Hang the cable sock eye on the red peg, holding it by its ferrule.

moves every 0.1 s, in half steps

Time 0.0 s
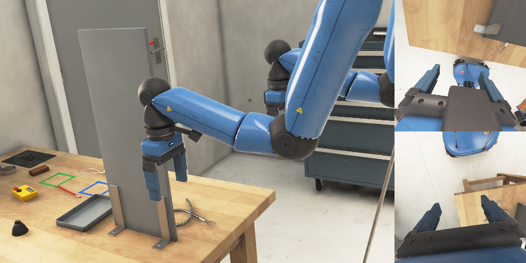C519 R547624583500600500445500417094e615590549 L468624508500600500555500583094e536584470

R500500500500500500460
R492500497500500500460
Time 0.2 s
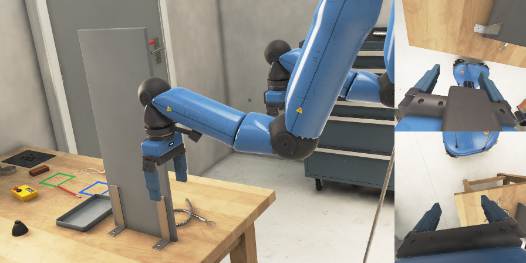C519 R547624583500600500445500417094e615590549 L468624508500600500555500583094e536584470

R481500494500502500460
R461502487499506498500
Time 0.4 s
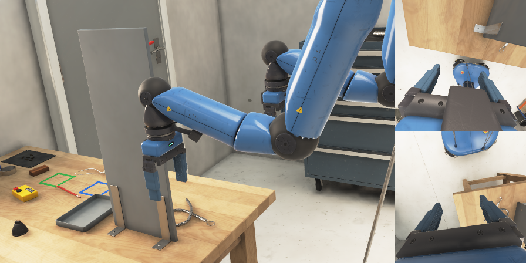C519 R544624583500600500444500417081e613589550 L468624508500600500555500583094e536584470

R436504479499510498460
R418506476499510498468
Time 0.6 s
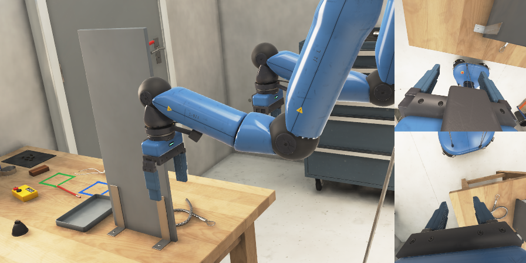C519 R536625580501600500440501420052e608588551 L468624508500600500555500583094e536584470

R408506473499512498500
R404506472499512498500
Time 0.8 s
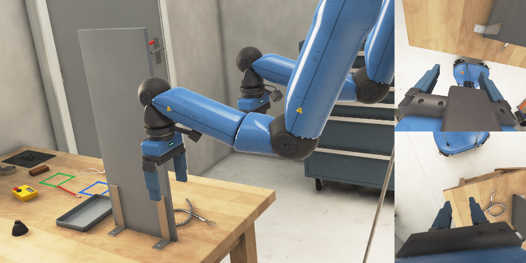C519 R525626577503600500437501423042e600586553 L468624508500600500555500583094e536584470

R404508472500512500500
R404508472501512502500
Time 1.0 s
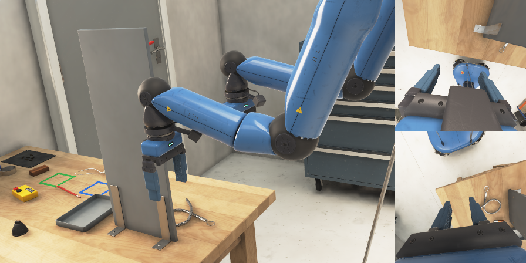C519 R514627574503600500433502426042e591583554 L467624508500600500555500583094e536584470

R404506472501514502500
R404506472501514502500
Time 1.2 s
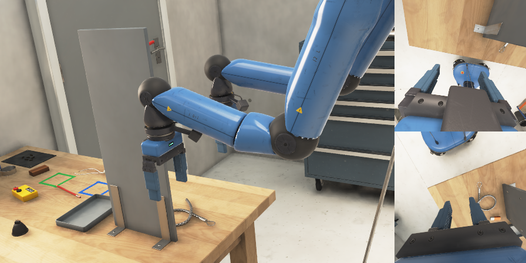C519 R504628571503600500429502429042e582579554 L468624508500600500555500583094e536584470

R404508472500512504500
R413506473500510504500
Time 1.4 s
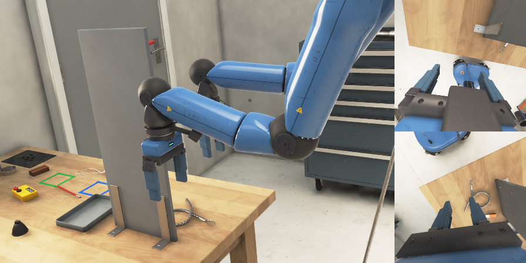C519 R493629568502600500426501432042e573573554 L468624508500600500555500583094e536584470

R426502475500510504500
R447500479501508504500
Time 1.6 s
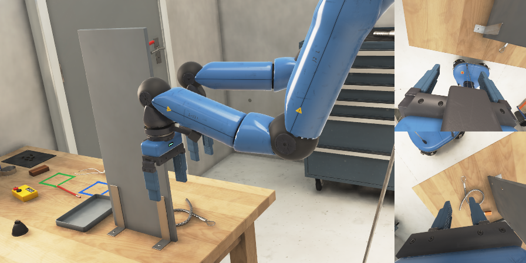C519 R486629565501600500424501435042e565567554 L467624508500600500555500583094e536584470

R470498488501504504500 L502498499
R485498493
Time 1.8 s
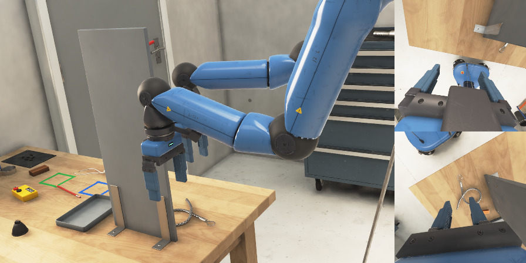C519 R483629564501600500423501436042e562565553 L467624508500600500555500583094e536584470

hold
R498498501
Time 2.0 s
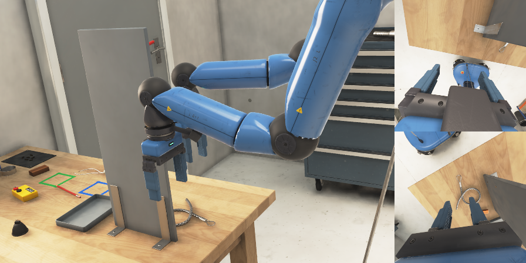C519 R483629564500600500423500436042e561564553 L468624508500600500555500583094e536584470

hold
hold
hold
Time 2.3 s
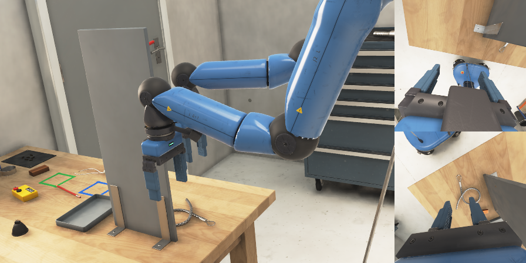C519 R482629564500600500423500436042e561564553 L468624508500600500555500583094e536584470

hold
R500504500 L500502500
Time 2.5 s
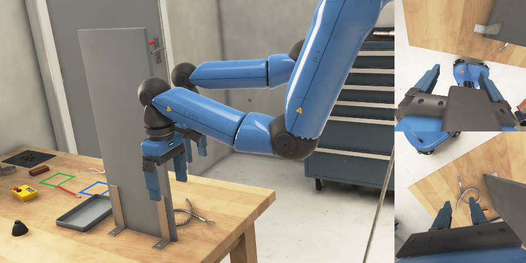C519 R482629564500600500423500436042e561564553 L468624508500600500555500583094e536584470

R500514500e500514500 L500512500e500514500
R500526500e500530500 L500526500e500530500
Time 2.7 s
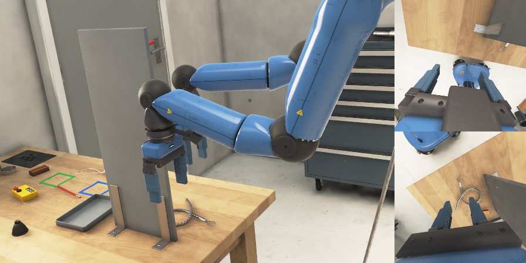C519 R482631564500600500423500436042e561565553 L468626508500600500555500583094e536585470

R502538499e502540499 L500538500e500540500
R500546500e500540500 L500548500e502540499
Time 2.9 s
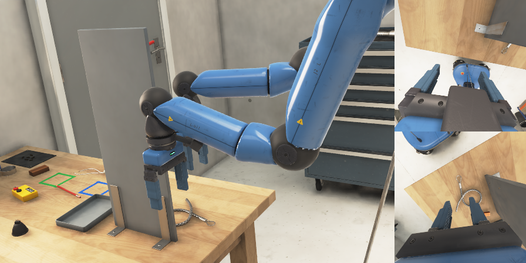C519 R483636564500600500423500436042e561569553 L468631508500600500555500583094e536589470

R500550500e498538501 L500552500e502542499
R500544500e498540501 L500544500e502540499
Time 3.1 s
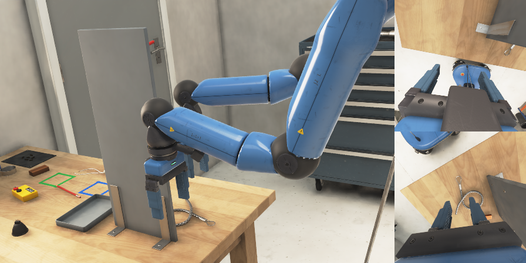C519 R482642564500600500423500436042e561574553 L467637508500600500555500583094e536594470

R500538500e500540500 L502538499e500540500
R500538500e500540500 L502536499e500540500
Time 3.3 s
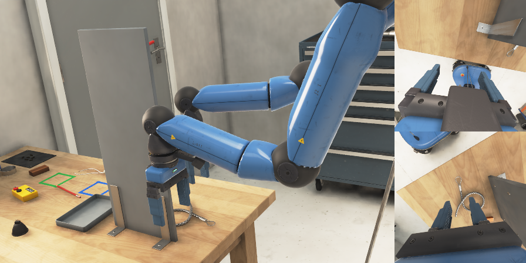C519 R482646564500600500423500436042e561578553 L468641508500600500555500583094e536598470

R500538500e500540500 L500538500e500540500
R500538500e502542499 L500538500e500540500
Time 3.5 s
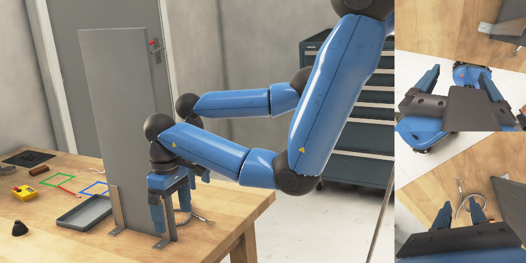C519 R482650564500600500423500436042e561583553 L468646508500600500555500583094e536603470

R500538500e502542499 L500540500e500540500
R502540499e500542500 L500540500e500540500
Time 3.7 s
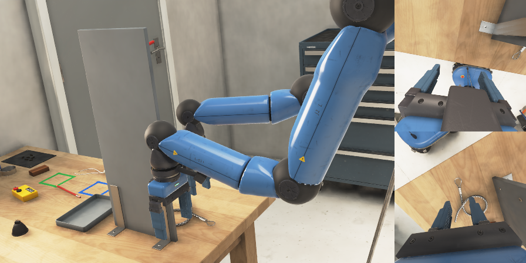C519 R482655564500600500423500436042e561587553 L468650508500600500555500583094e536607470

R502538499e500540500 L500538500e500540500
R500538500e500540500 L500538500e500540500
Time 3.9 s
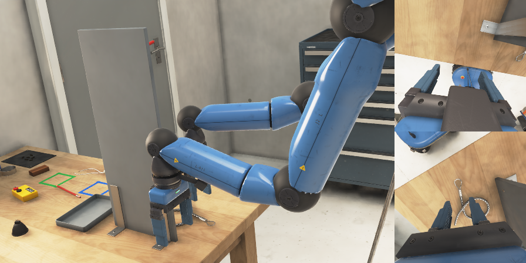C519 R482659564500600500423500436042e561592553 L467655508500600500555500583094e536612470

R500534500e500540500 L502534499e500540500
R500524500e502538499 L502524499e498536501
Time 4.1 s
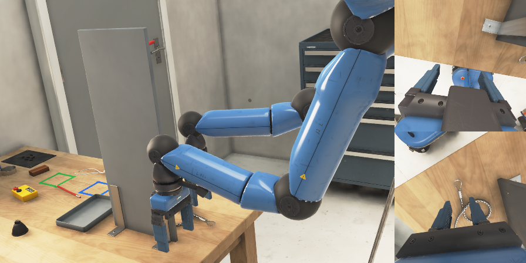C519 R482663564500600500423500436042e561596553 L468658508500600500555500583094e536616470

hold
hold
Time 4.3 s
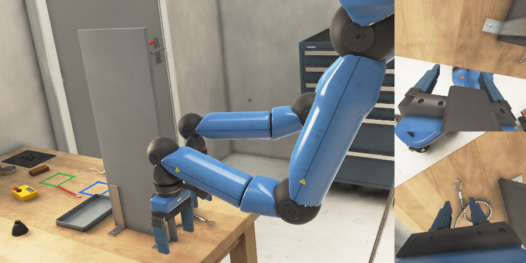C519 R482663564500600500423500436042e561599553 L468659508500600500555500583094e536619470

hold
R502502499
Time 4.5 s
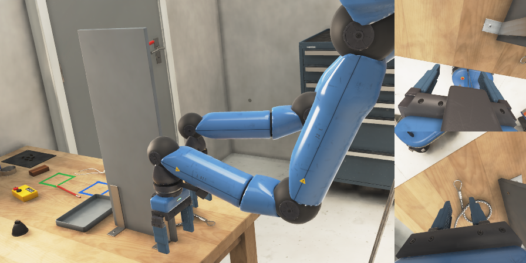C519 R482663564500600500423500436042e561599553 L468659508500600500555500583094e536619470

hold
R500502500
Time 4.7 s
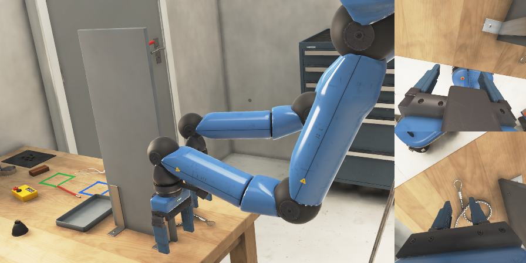C519 R482664564500600500423500436042e561599553 L468659508500600500555500583094e536619470

R500510500
R502522499 L500500500
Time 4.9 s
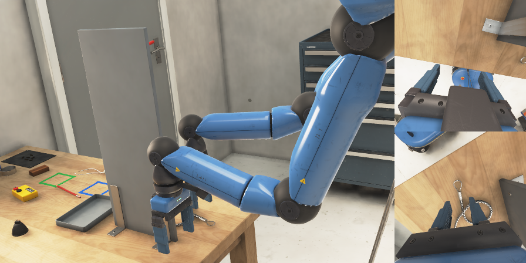C519 R482665564500600500423500436042e561599553 L468659508500600500555500583094e536619470

R502538499
R502552499498500501491
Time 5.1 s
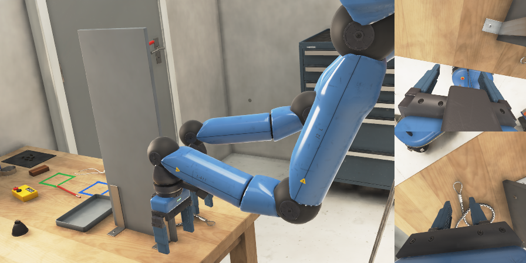C519 R483670564500600500423500436042e561598553 L468659508500600500555500583094e536619470

R502550499
R502540499500500500482
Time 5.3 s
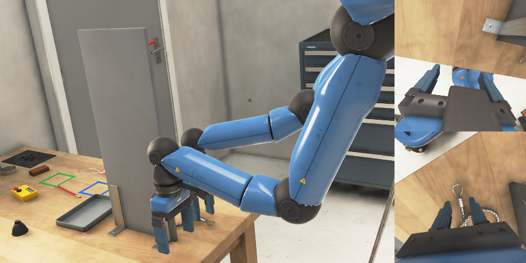C519 R483676564500600499423500436041e560597553 L468659508500600500555500583094e536619470

R500526500
R500514500
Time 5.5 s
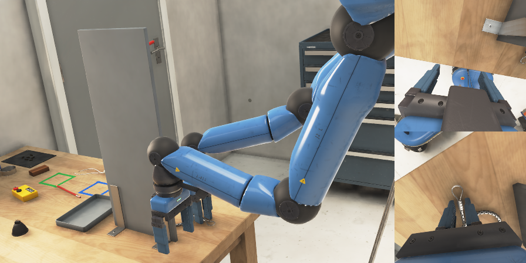C519 R483678564500600500423500436024e558596554 L468659508500600500555500583094e536619470

R500506500
hold
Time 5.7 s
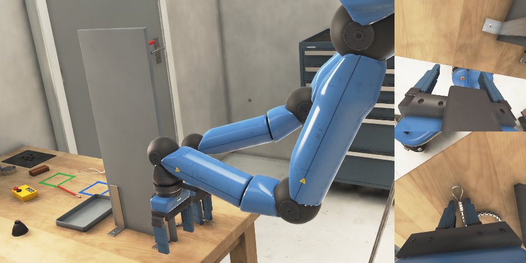C519 R483679564500600500423500436024e558595554 L468659508500600500555500583094e536619470

hold
R500500500500500500476
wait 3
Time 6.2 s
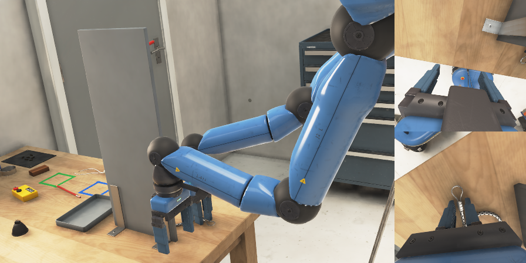C519 R483679564500600500423500436024e558595554 L468659508500600500555500583094e536619470

hold
hold
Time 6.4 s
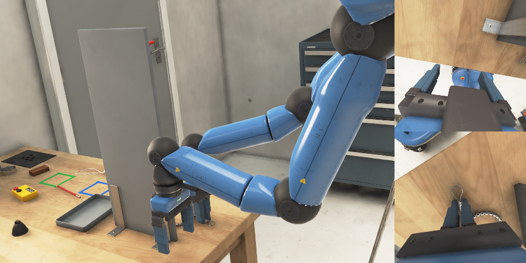C519 R483679564500600500423500436011e558595554 L468659508500600500555500583094e536619470

hold
hold
R499492498499504503500
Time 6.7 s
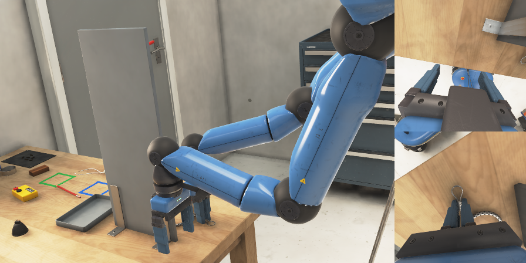C519 R483679564500600500423500436010e558595554 L468659508500600500555500583094e536619470

R499484498495508504500
R502472499489514506500
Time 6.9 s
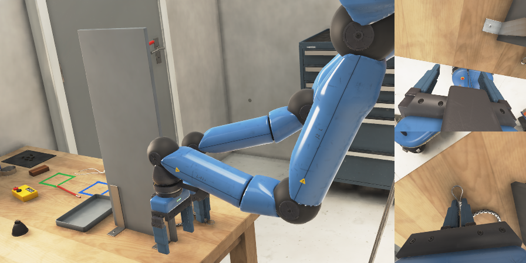C519 R483677564499600498421498438010e560597554 L468659508500600500555500583094e536619470

R501458502486520508500
R501448502482524509500
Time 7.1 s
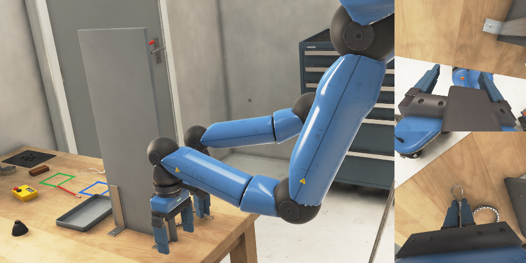C519 R483672564495600493417492445010e563600555 L468659508500600500555500583094e536619470

R500440500480526510500
R498436501478528510500
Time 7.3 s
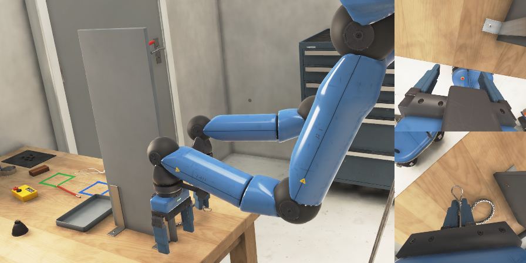C519 R483666564490599486412485454010e567603556 L468659508500600500555500583094e536619470

R496436501476528511500
R496436501476528509500
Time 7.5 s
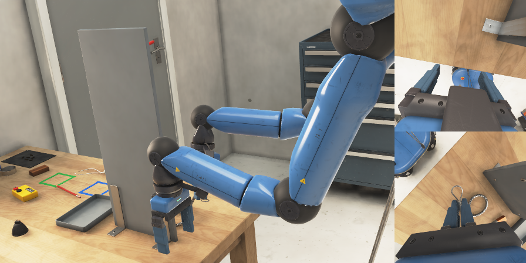C519 R482659564484596479409477466010e569605558 L468659508500600500555500583094e536619470

R497434503476528509500
R497434503474526510500
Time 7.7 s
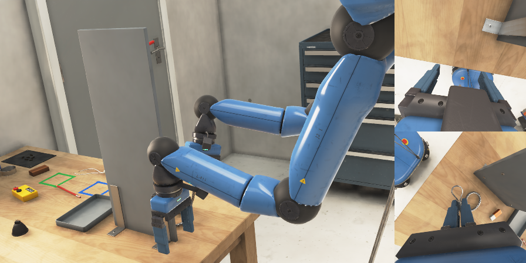C519 R482651564477594473407471478010e571606559 L468659508500600500555500583094e536619470

R496432501473524508500
R494430502473524508500
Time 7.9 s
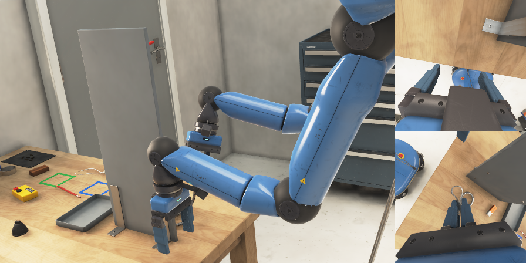C519 R481644565471589466406466490010e573607561 L468659508500600500555500583094e536619470

R495430504473524508500
R493430505471522507500
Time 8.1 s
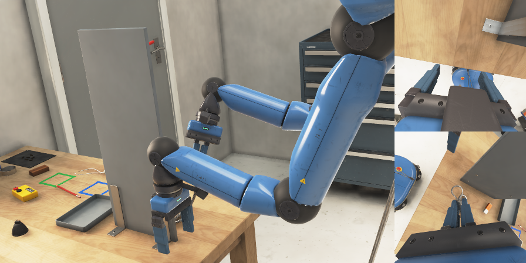C519 R481636565465585460407463503010e574607563 L468659508500600500555500583094e536619470

R493430505469522508500
R493428505469520508500
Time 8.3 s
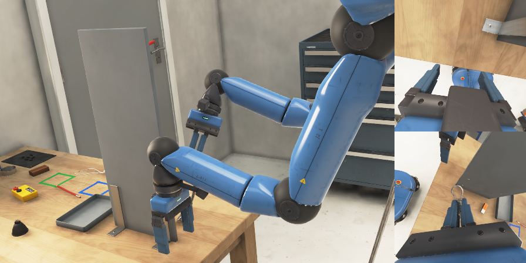C519 R480628566459578453409461516010e574607565 L468659508500600500555500583094e536619470

R493426505469518508500
R493422503468518506500
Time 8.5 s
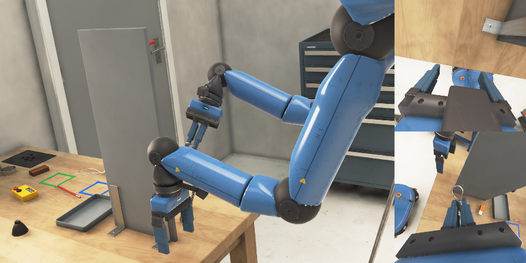C519 R479620566453571448412461527010e575607567 L468659508500600500555500583094e536619470

R493420505466516506500
R491420504466514506500
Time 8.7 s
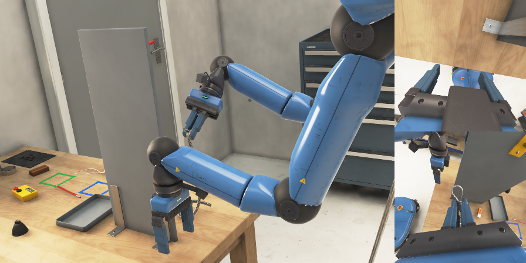C519 R478611567448563442415463537010e575606569 L468659508500600500555500583094e536619470

R489420504466514506500
R489418504464512505500
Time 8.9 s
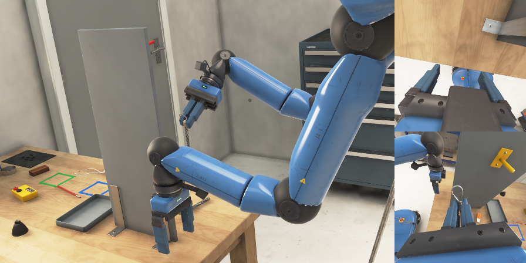C519 R477602567443554438418467546010e574605571 L468659508500600500555500583094e536619470

R489416504464508505500
R488412502464506505500
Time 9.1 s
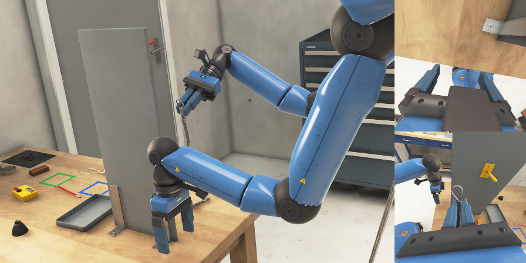C519 R476592568440543433420472553010e573603573 L468659508500600500555500583094e536619470

R488412502463506503500
R487408501464502505500
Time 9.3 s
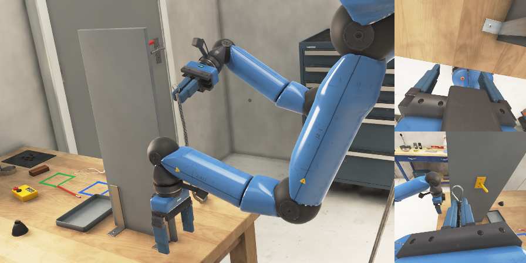C519 R474583568438533429422480559010e572601575 L468659508500600500555500583094e536619470

R487406499464498505500
R485408495465496503500
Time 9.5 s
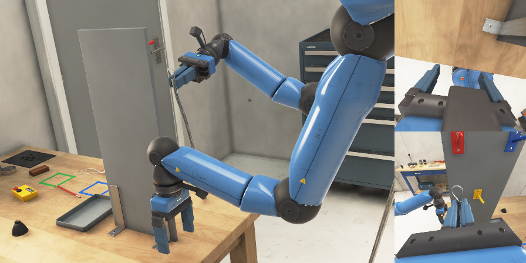C519 R473572568438521424422486561010e569599577 L468659508500600500555500583094e536619470

R485414493467496502500
R486428490471494502500
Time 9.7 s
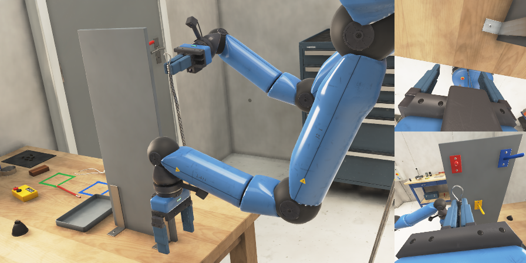C519 R471562567439511421421494561010e567596578 L468659508500600500555500583094e536619470

R489442489478494504500
R493460492486496503500
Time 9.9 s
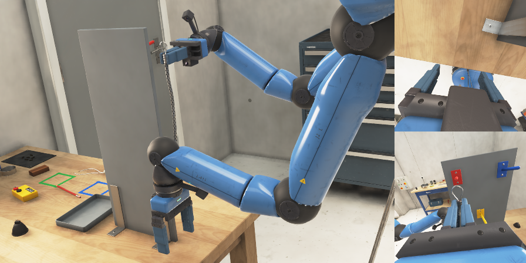C519 R470556566441503419419498559010e565593579 L468659508500600500555500583094e536619470

R496478495494498500500
R499490496
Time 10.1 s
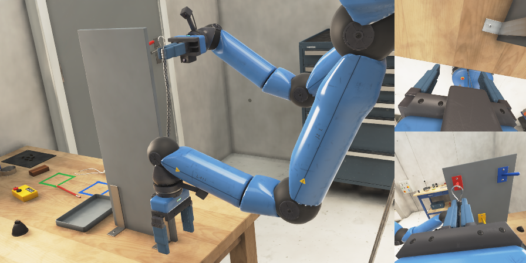C519 R469553566442500419419500558010e564592579 L468659508500600500555500583094e536619470

R501494497498500501500
hold
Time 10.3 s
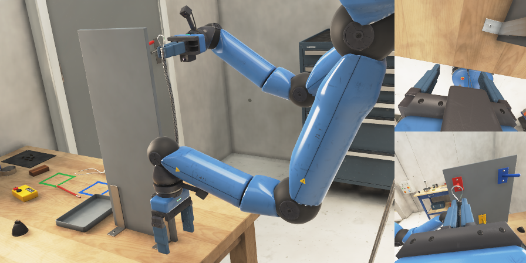C519 R469553565442500419419500558010e564592579 L468659508500600500555500583094e536619470

hold
hold
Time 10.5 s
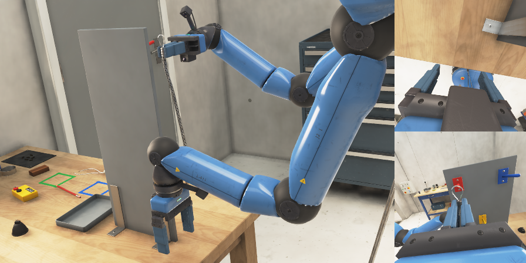C519 R469553565442500419419500558010e564592579 L468659508500600500555500583094e536619470

hold
R500500500
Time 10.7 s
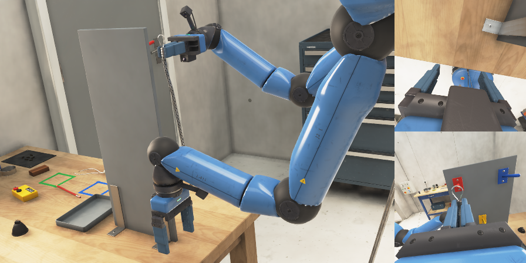C519 R469553565442500419419500558010e564592579 L468659508500600500555500583094e536619470

hold
hold
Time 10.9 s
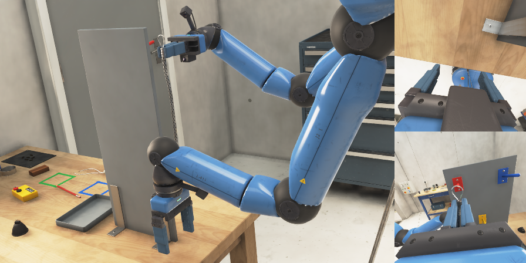C519 R469553565442500419419500558010e564592579 L468659508500600500555500583094e536619470

hold
hold
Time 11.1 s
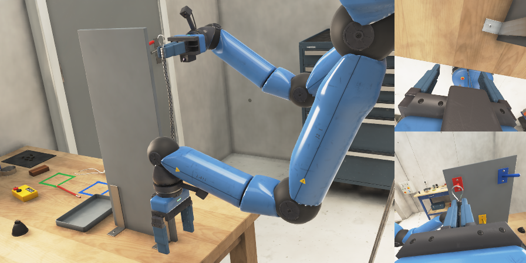C519 R469553565442500419419500558010e564592579 L468659508500600500555500583094e536619470

hold
hold
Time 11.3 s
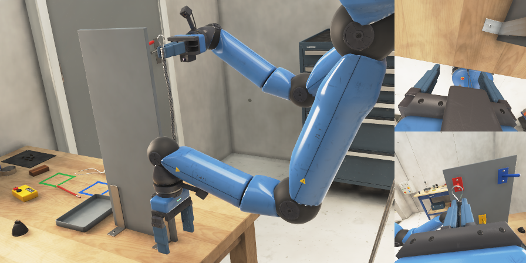C519 R469553565442500419419500558010e564592579 L468659508500600500555500583094e536619470

R499498496
R496498491
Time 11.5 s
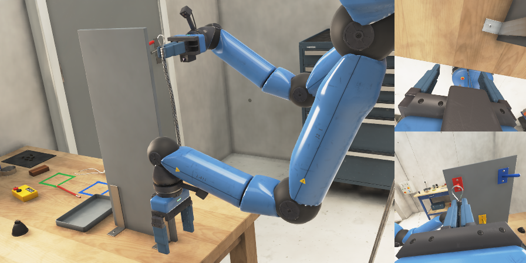C519 R469553565442500419419500558010e564592579 L468659508500600500555500583094e536619470

R491496482
R489494476
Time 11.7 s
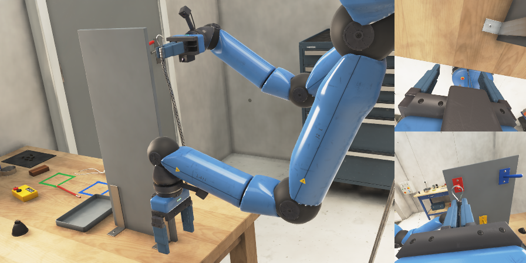C519 R468552563442500419419500558010e563592578 L468659508500600500555500583094e536619470

R486496473
R483500472
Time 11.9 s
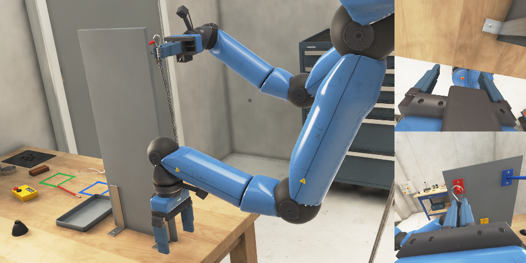C519 R466552560442500419419500558010e562592577 L468659508500600500555500583094e536619470

R484502474
R484504474
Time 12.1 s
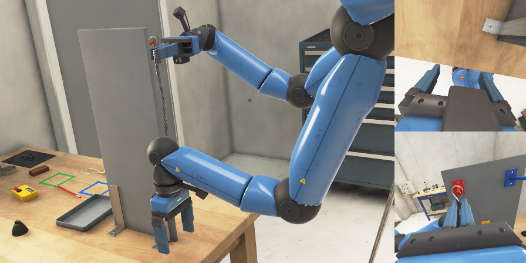C519 R464552558442500419419500558010e561592575 L468659508500600500555500583094e536619470

R484508474
R484510476
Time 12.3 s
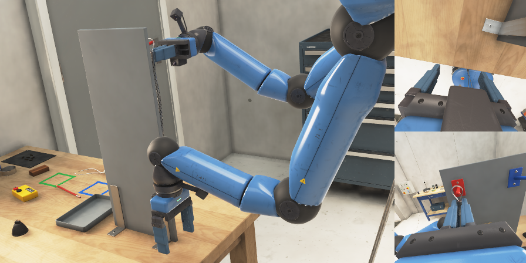C519 R462553555442500419419500558010e560591573 L468659508500600500555500583094e536619470

R487510482
R491506486
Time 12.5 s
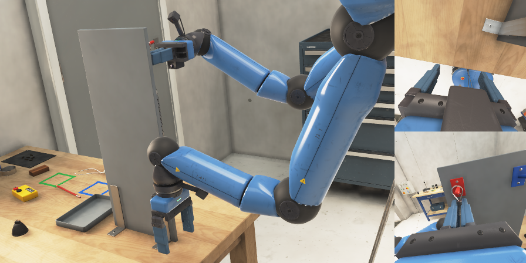C519 R461554552442500419419500558010e560591572 L468659508500600500555500583094e536619470

R494502489
R497500493
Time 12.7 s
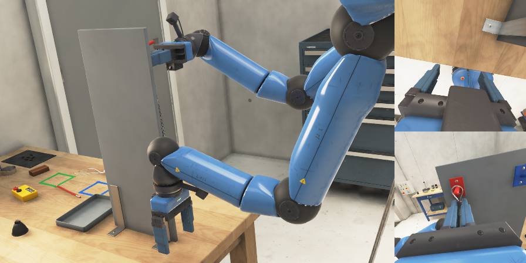C519 R460555551442500419419500558010e560591572 L468659508500600500555500583094e536619470

R499500496
hold
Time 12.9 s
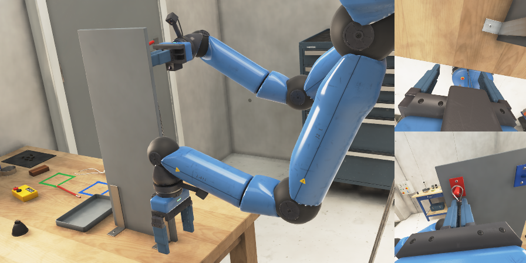C519 R460555551442500419419500558010e559591571 L468659508500600500555500583094e536619470

hold
hold
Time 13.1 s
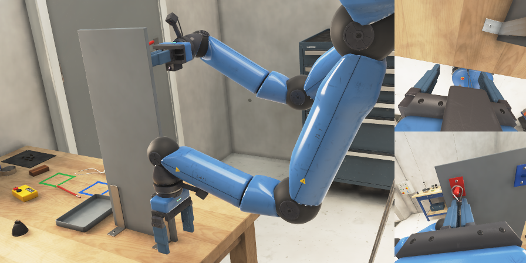C519 R459555551442500419419500558010e559591571 L468659508500600500555500583094e536619470

hold
hold
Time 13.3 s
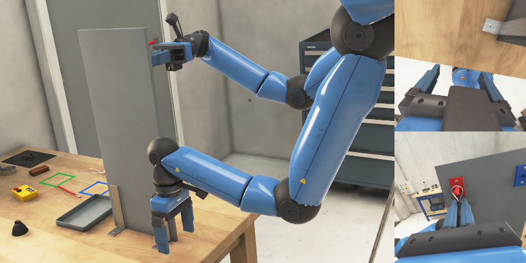C519 R459555551442500419419500558010e559591571 L468659508500600500555500583094e536619470

hold
hold
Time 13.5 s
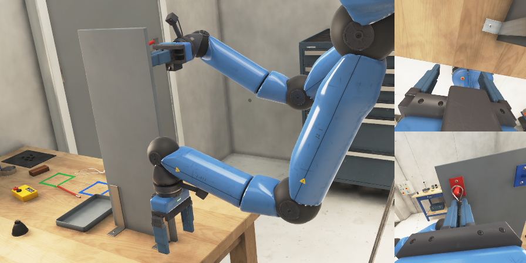C519 R459555551442500419419500558010e559591571 L468659508500600500555500583094e536619470

hold
hold
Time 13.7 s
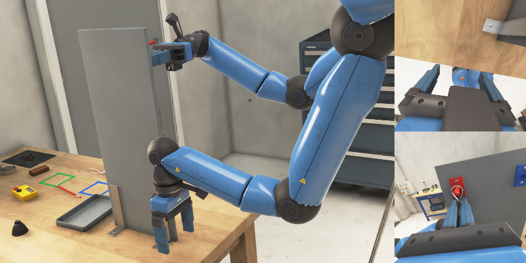C519 R459555551442500419419500558010e559591571 L468659508500600500555500583094e536619470

hold
hold
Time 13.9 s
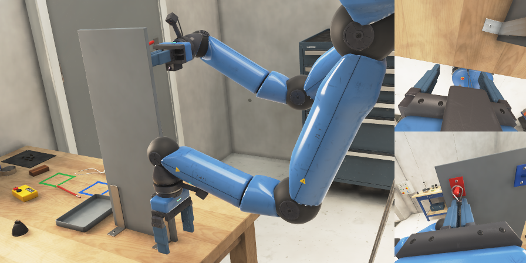C519 R459555551442500419419500558010e559591571 L468659508500600500555500583094e536619470

hold
R502500499500500500513
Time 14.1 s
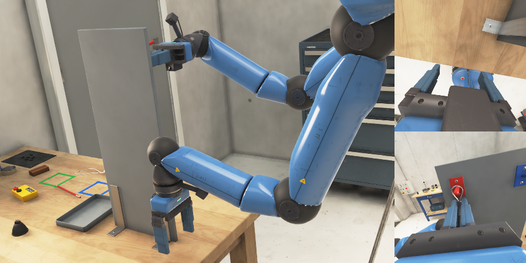C519 R459555551442500419419500558010e559591571 L468659508500600500555500583094e536619470

hold
hold
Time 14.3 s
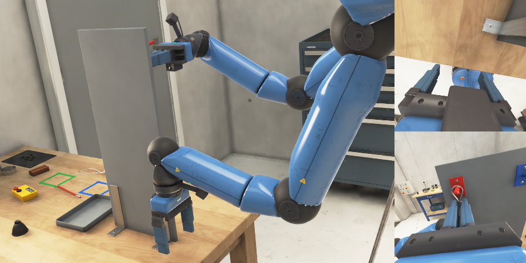C519 R460555551442500419419500558010e560592571 L468659508500600500555500583094e536619470

R500498500
hold
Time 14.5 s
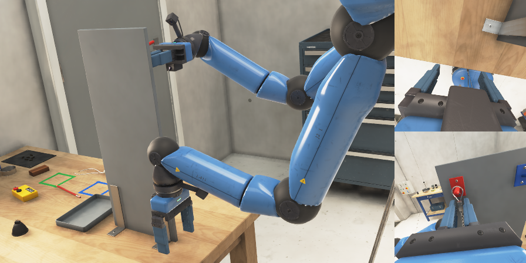C519 R460555551442500419419500558024e560591571 L468659508500600500555500583094e536619470

hold
R503500503500500500514
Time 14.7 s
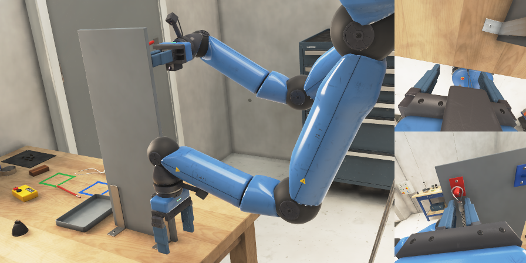C519 R460555551442500419419500558023e559591571 L468659508500600500555500583094e536619470

R508500510
R515500522500500500515
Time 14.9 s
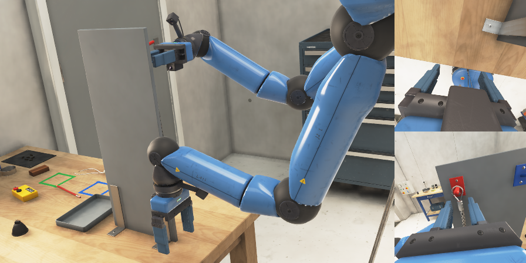C519 R460555552442500419419500558037e560592572 L468659508500600500555500583094e536619470

R526498535
R535498547500500500514
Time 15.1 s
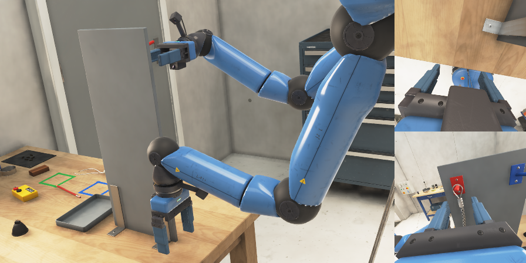C519 R463555556442500419419500558052e561592574 L468659508500600500555500583094e536619470

R540500555
R541500557500498500514
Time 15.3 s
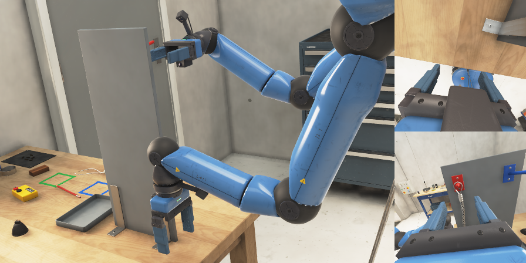C519 R467555562442500419419500558066e564593577 L468659508500600500555500583094e536619470

R534500551
R528498539500500500515
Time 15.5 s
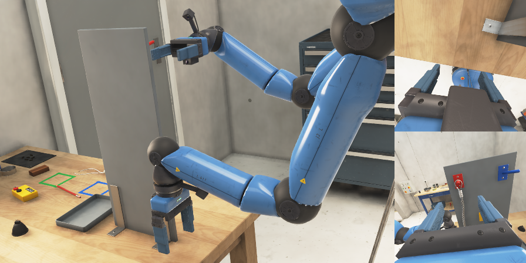C519 R471555568442500418418500558080e566594580 L468659508500600500555500583094e536619470

R518500525
R509500512
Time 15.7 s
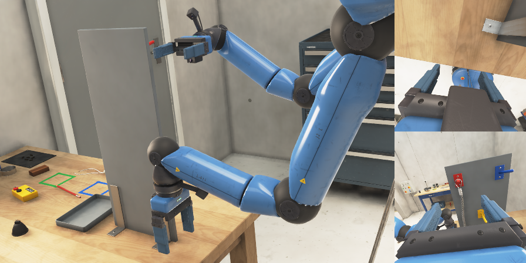C519 R474555571442500419419500558094e567594581 L468659508500600500555500583094e536619470

hold
hold
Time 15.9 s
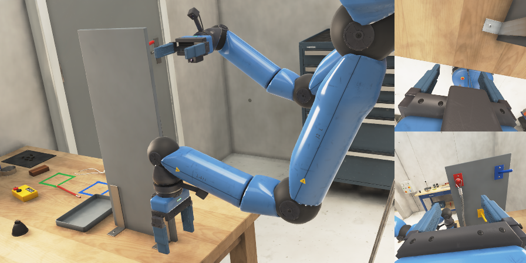C519 R474555571442500419419500558094e567594581 L468659508500600500555500583094e536619470

hold
hold
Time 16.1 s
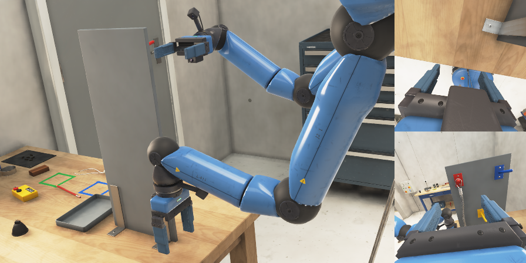C519 R474555571442500419419500558094e567594581 L468659508500600500555500583094e536619470

hold
hold
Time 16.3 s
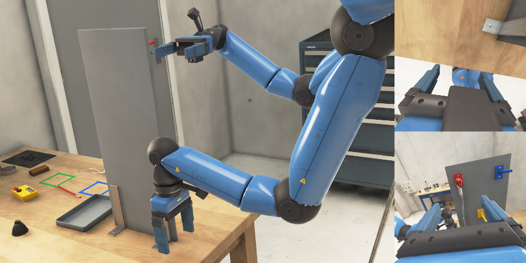C519 R474555571442500419419500558094e567594581 L468659508500600500555500583094e536619470

hold
hold
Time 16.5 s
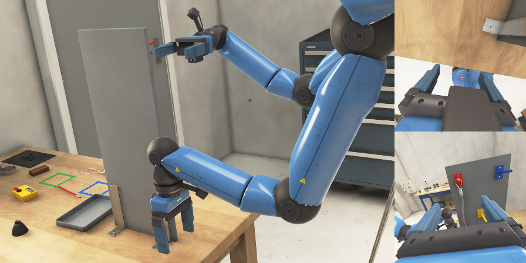C519 R474555571442500419419500558094e567594581 L468659508500600500555500583094e536619470

hold
hold
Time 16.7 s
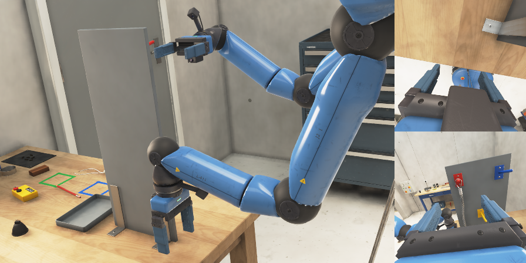C519 R474555571442500419419500558094e567594581 L468659508500600500555500583094e536619470

hold
hold
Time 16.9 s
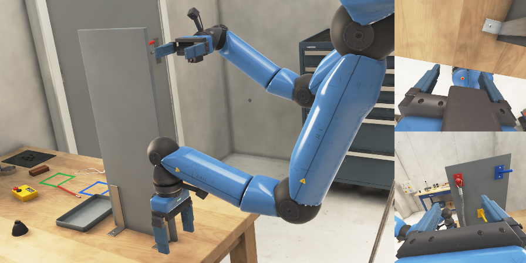C519 R474555571442500419419500558094e567594581 L468659508500600500555500583094e536619470

hold
hold
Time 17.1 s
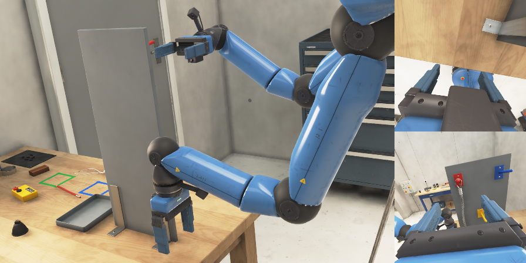C519 R474555571442500419419500558094e567594581 L468659508500600500555500583094e536619470

hold
hold
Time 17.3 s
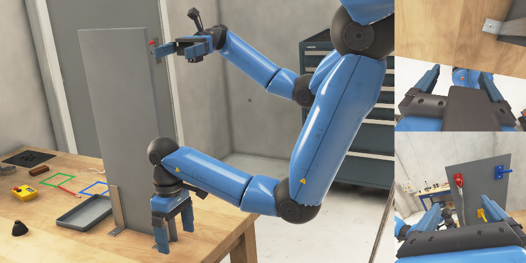C519 R474555571442500419419500558094e567594581 L468659508500600500555500583094e536619470

done
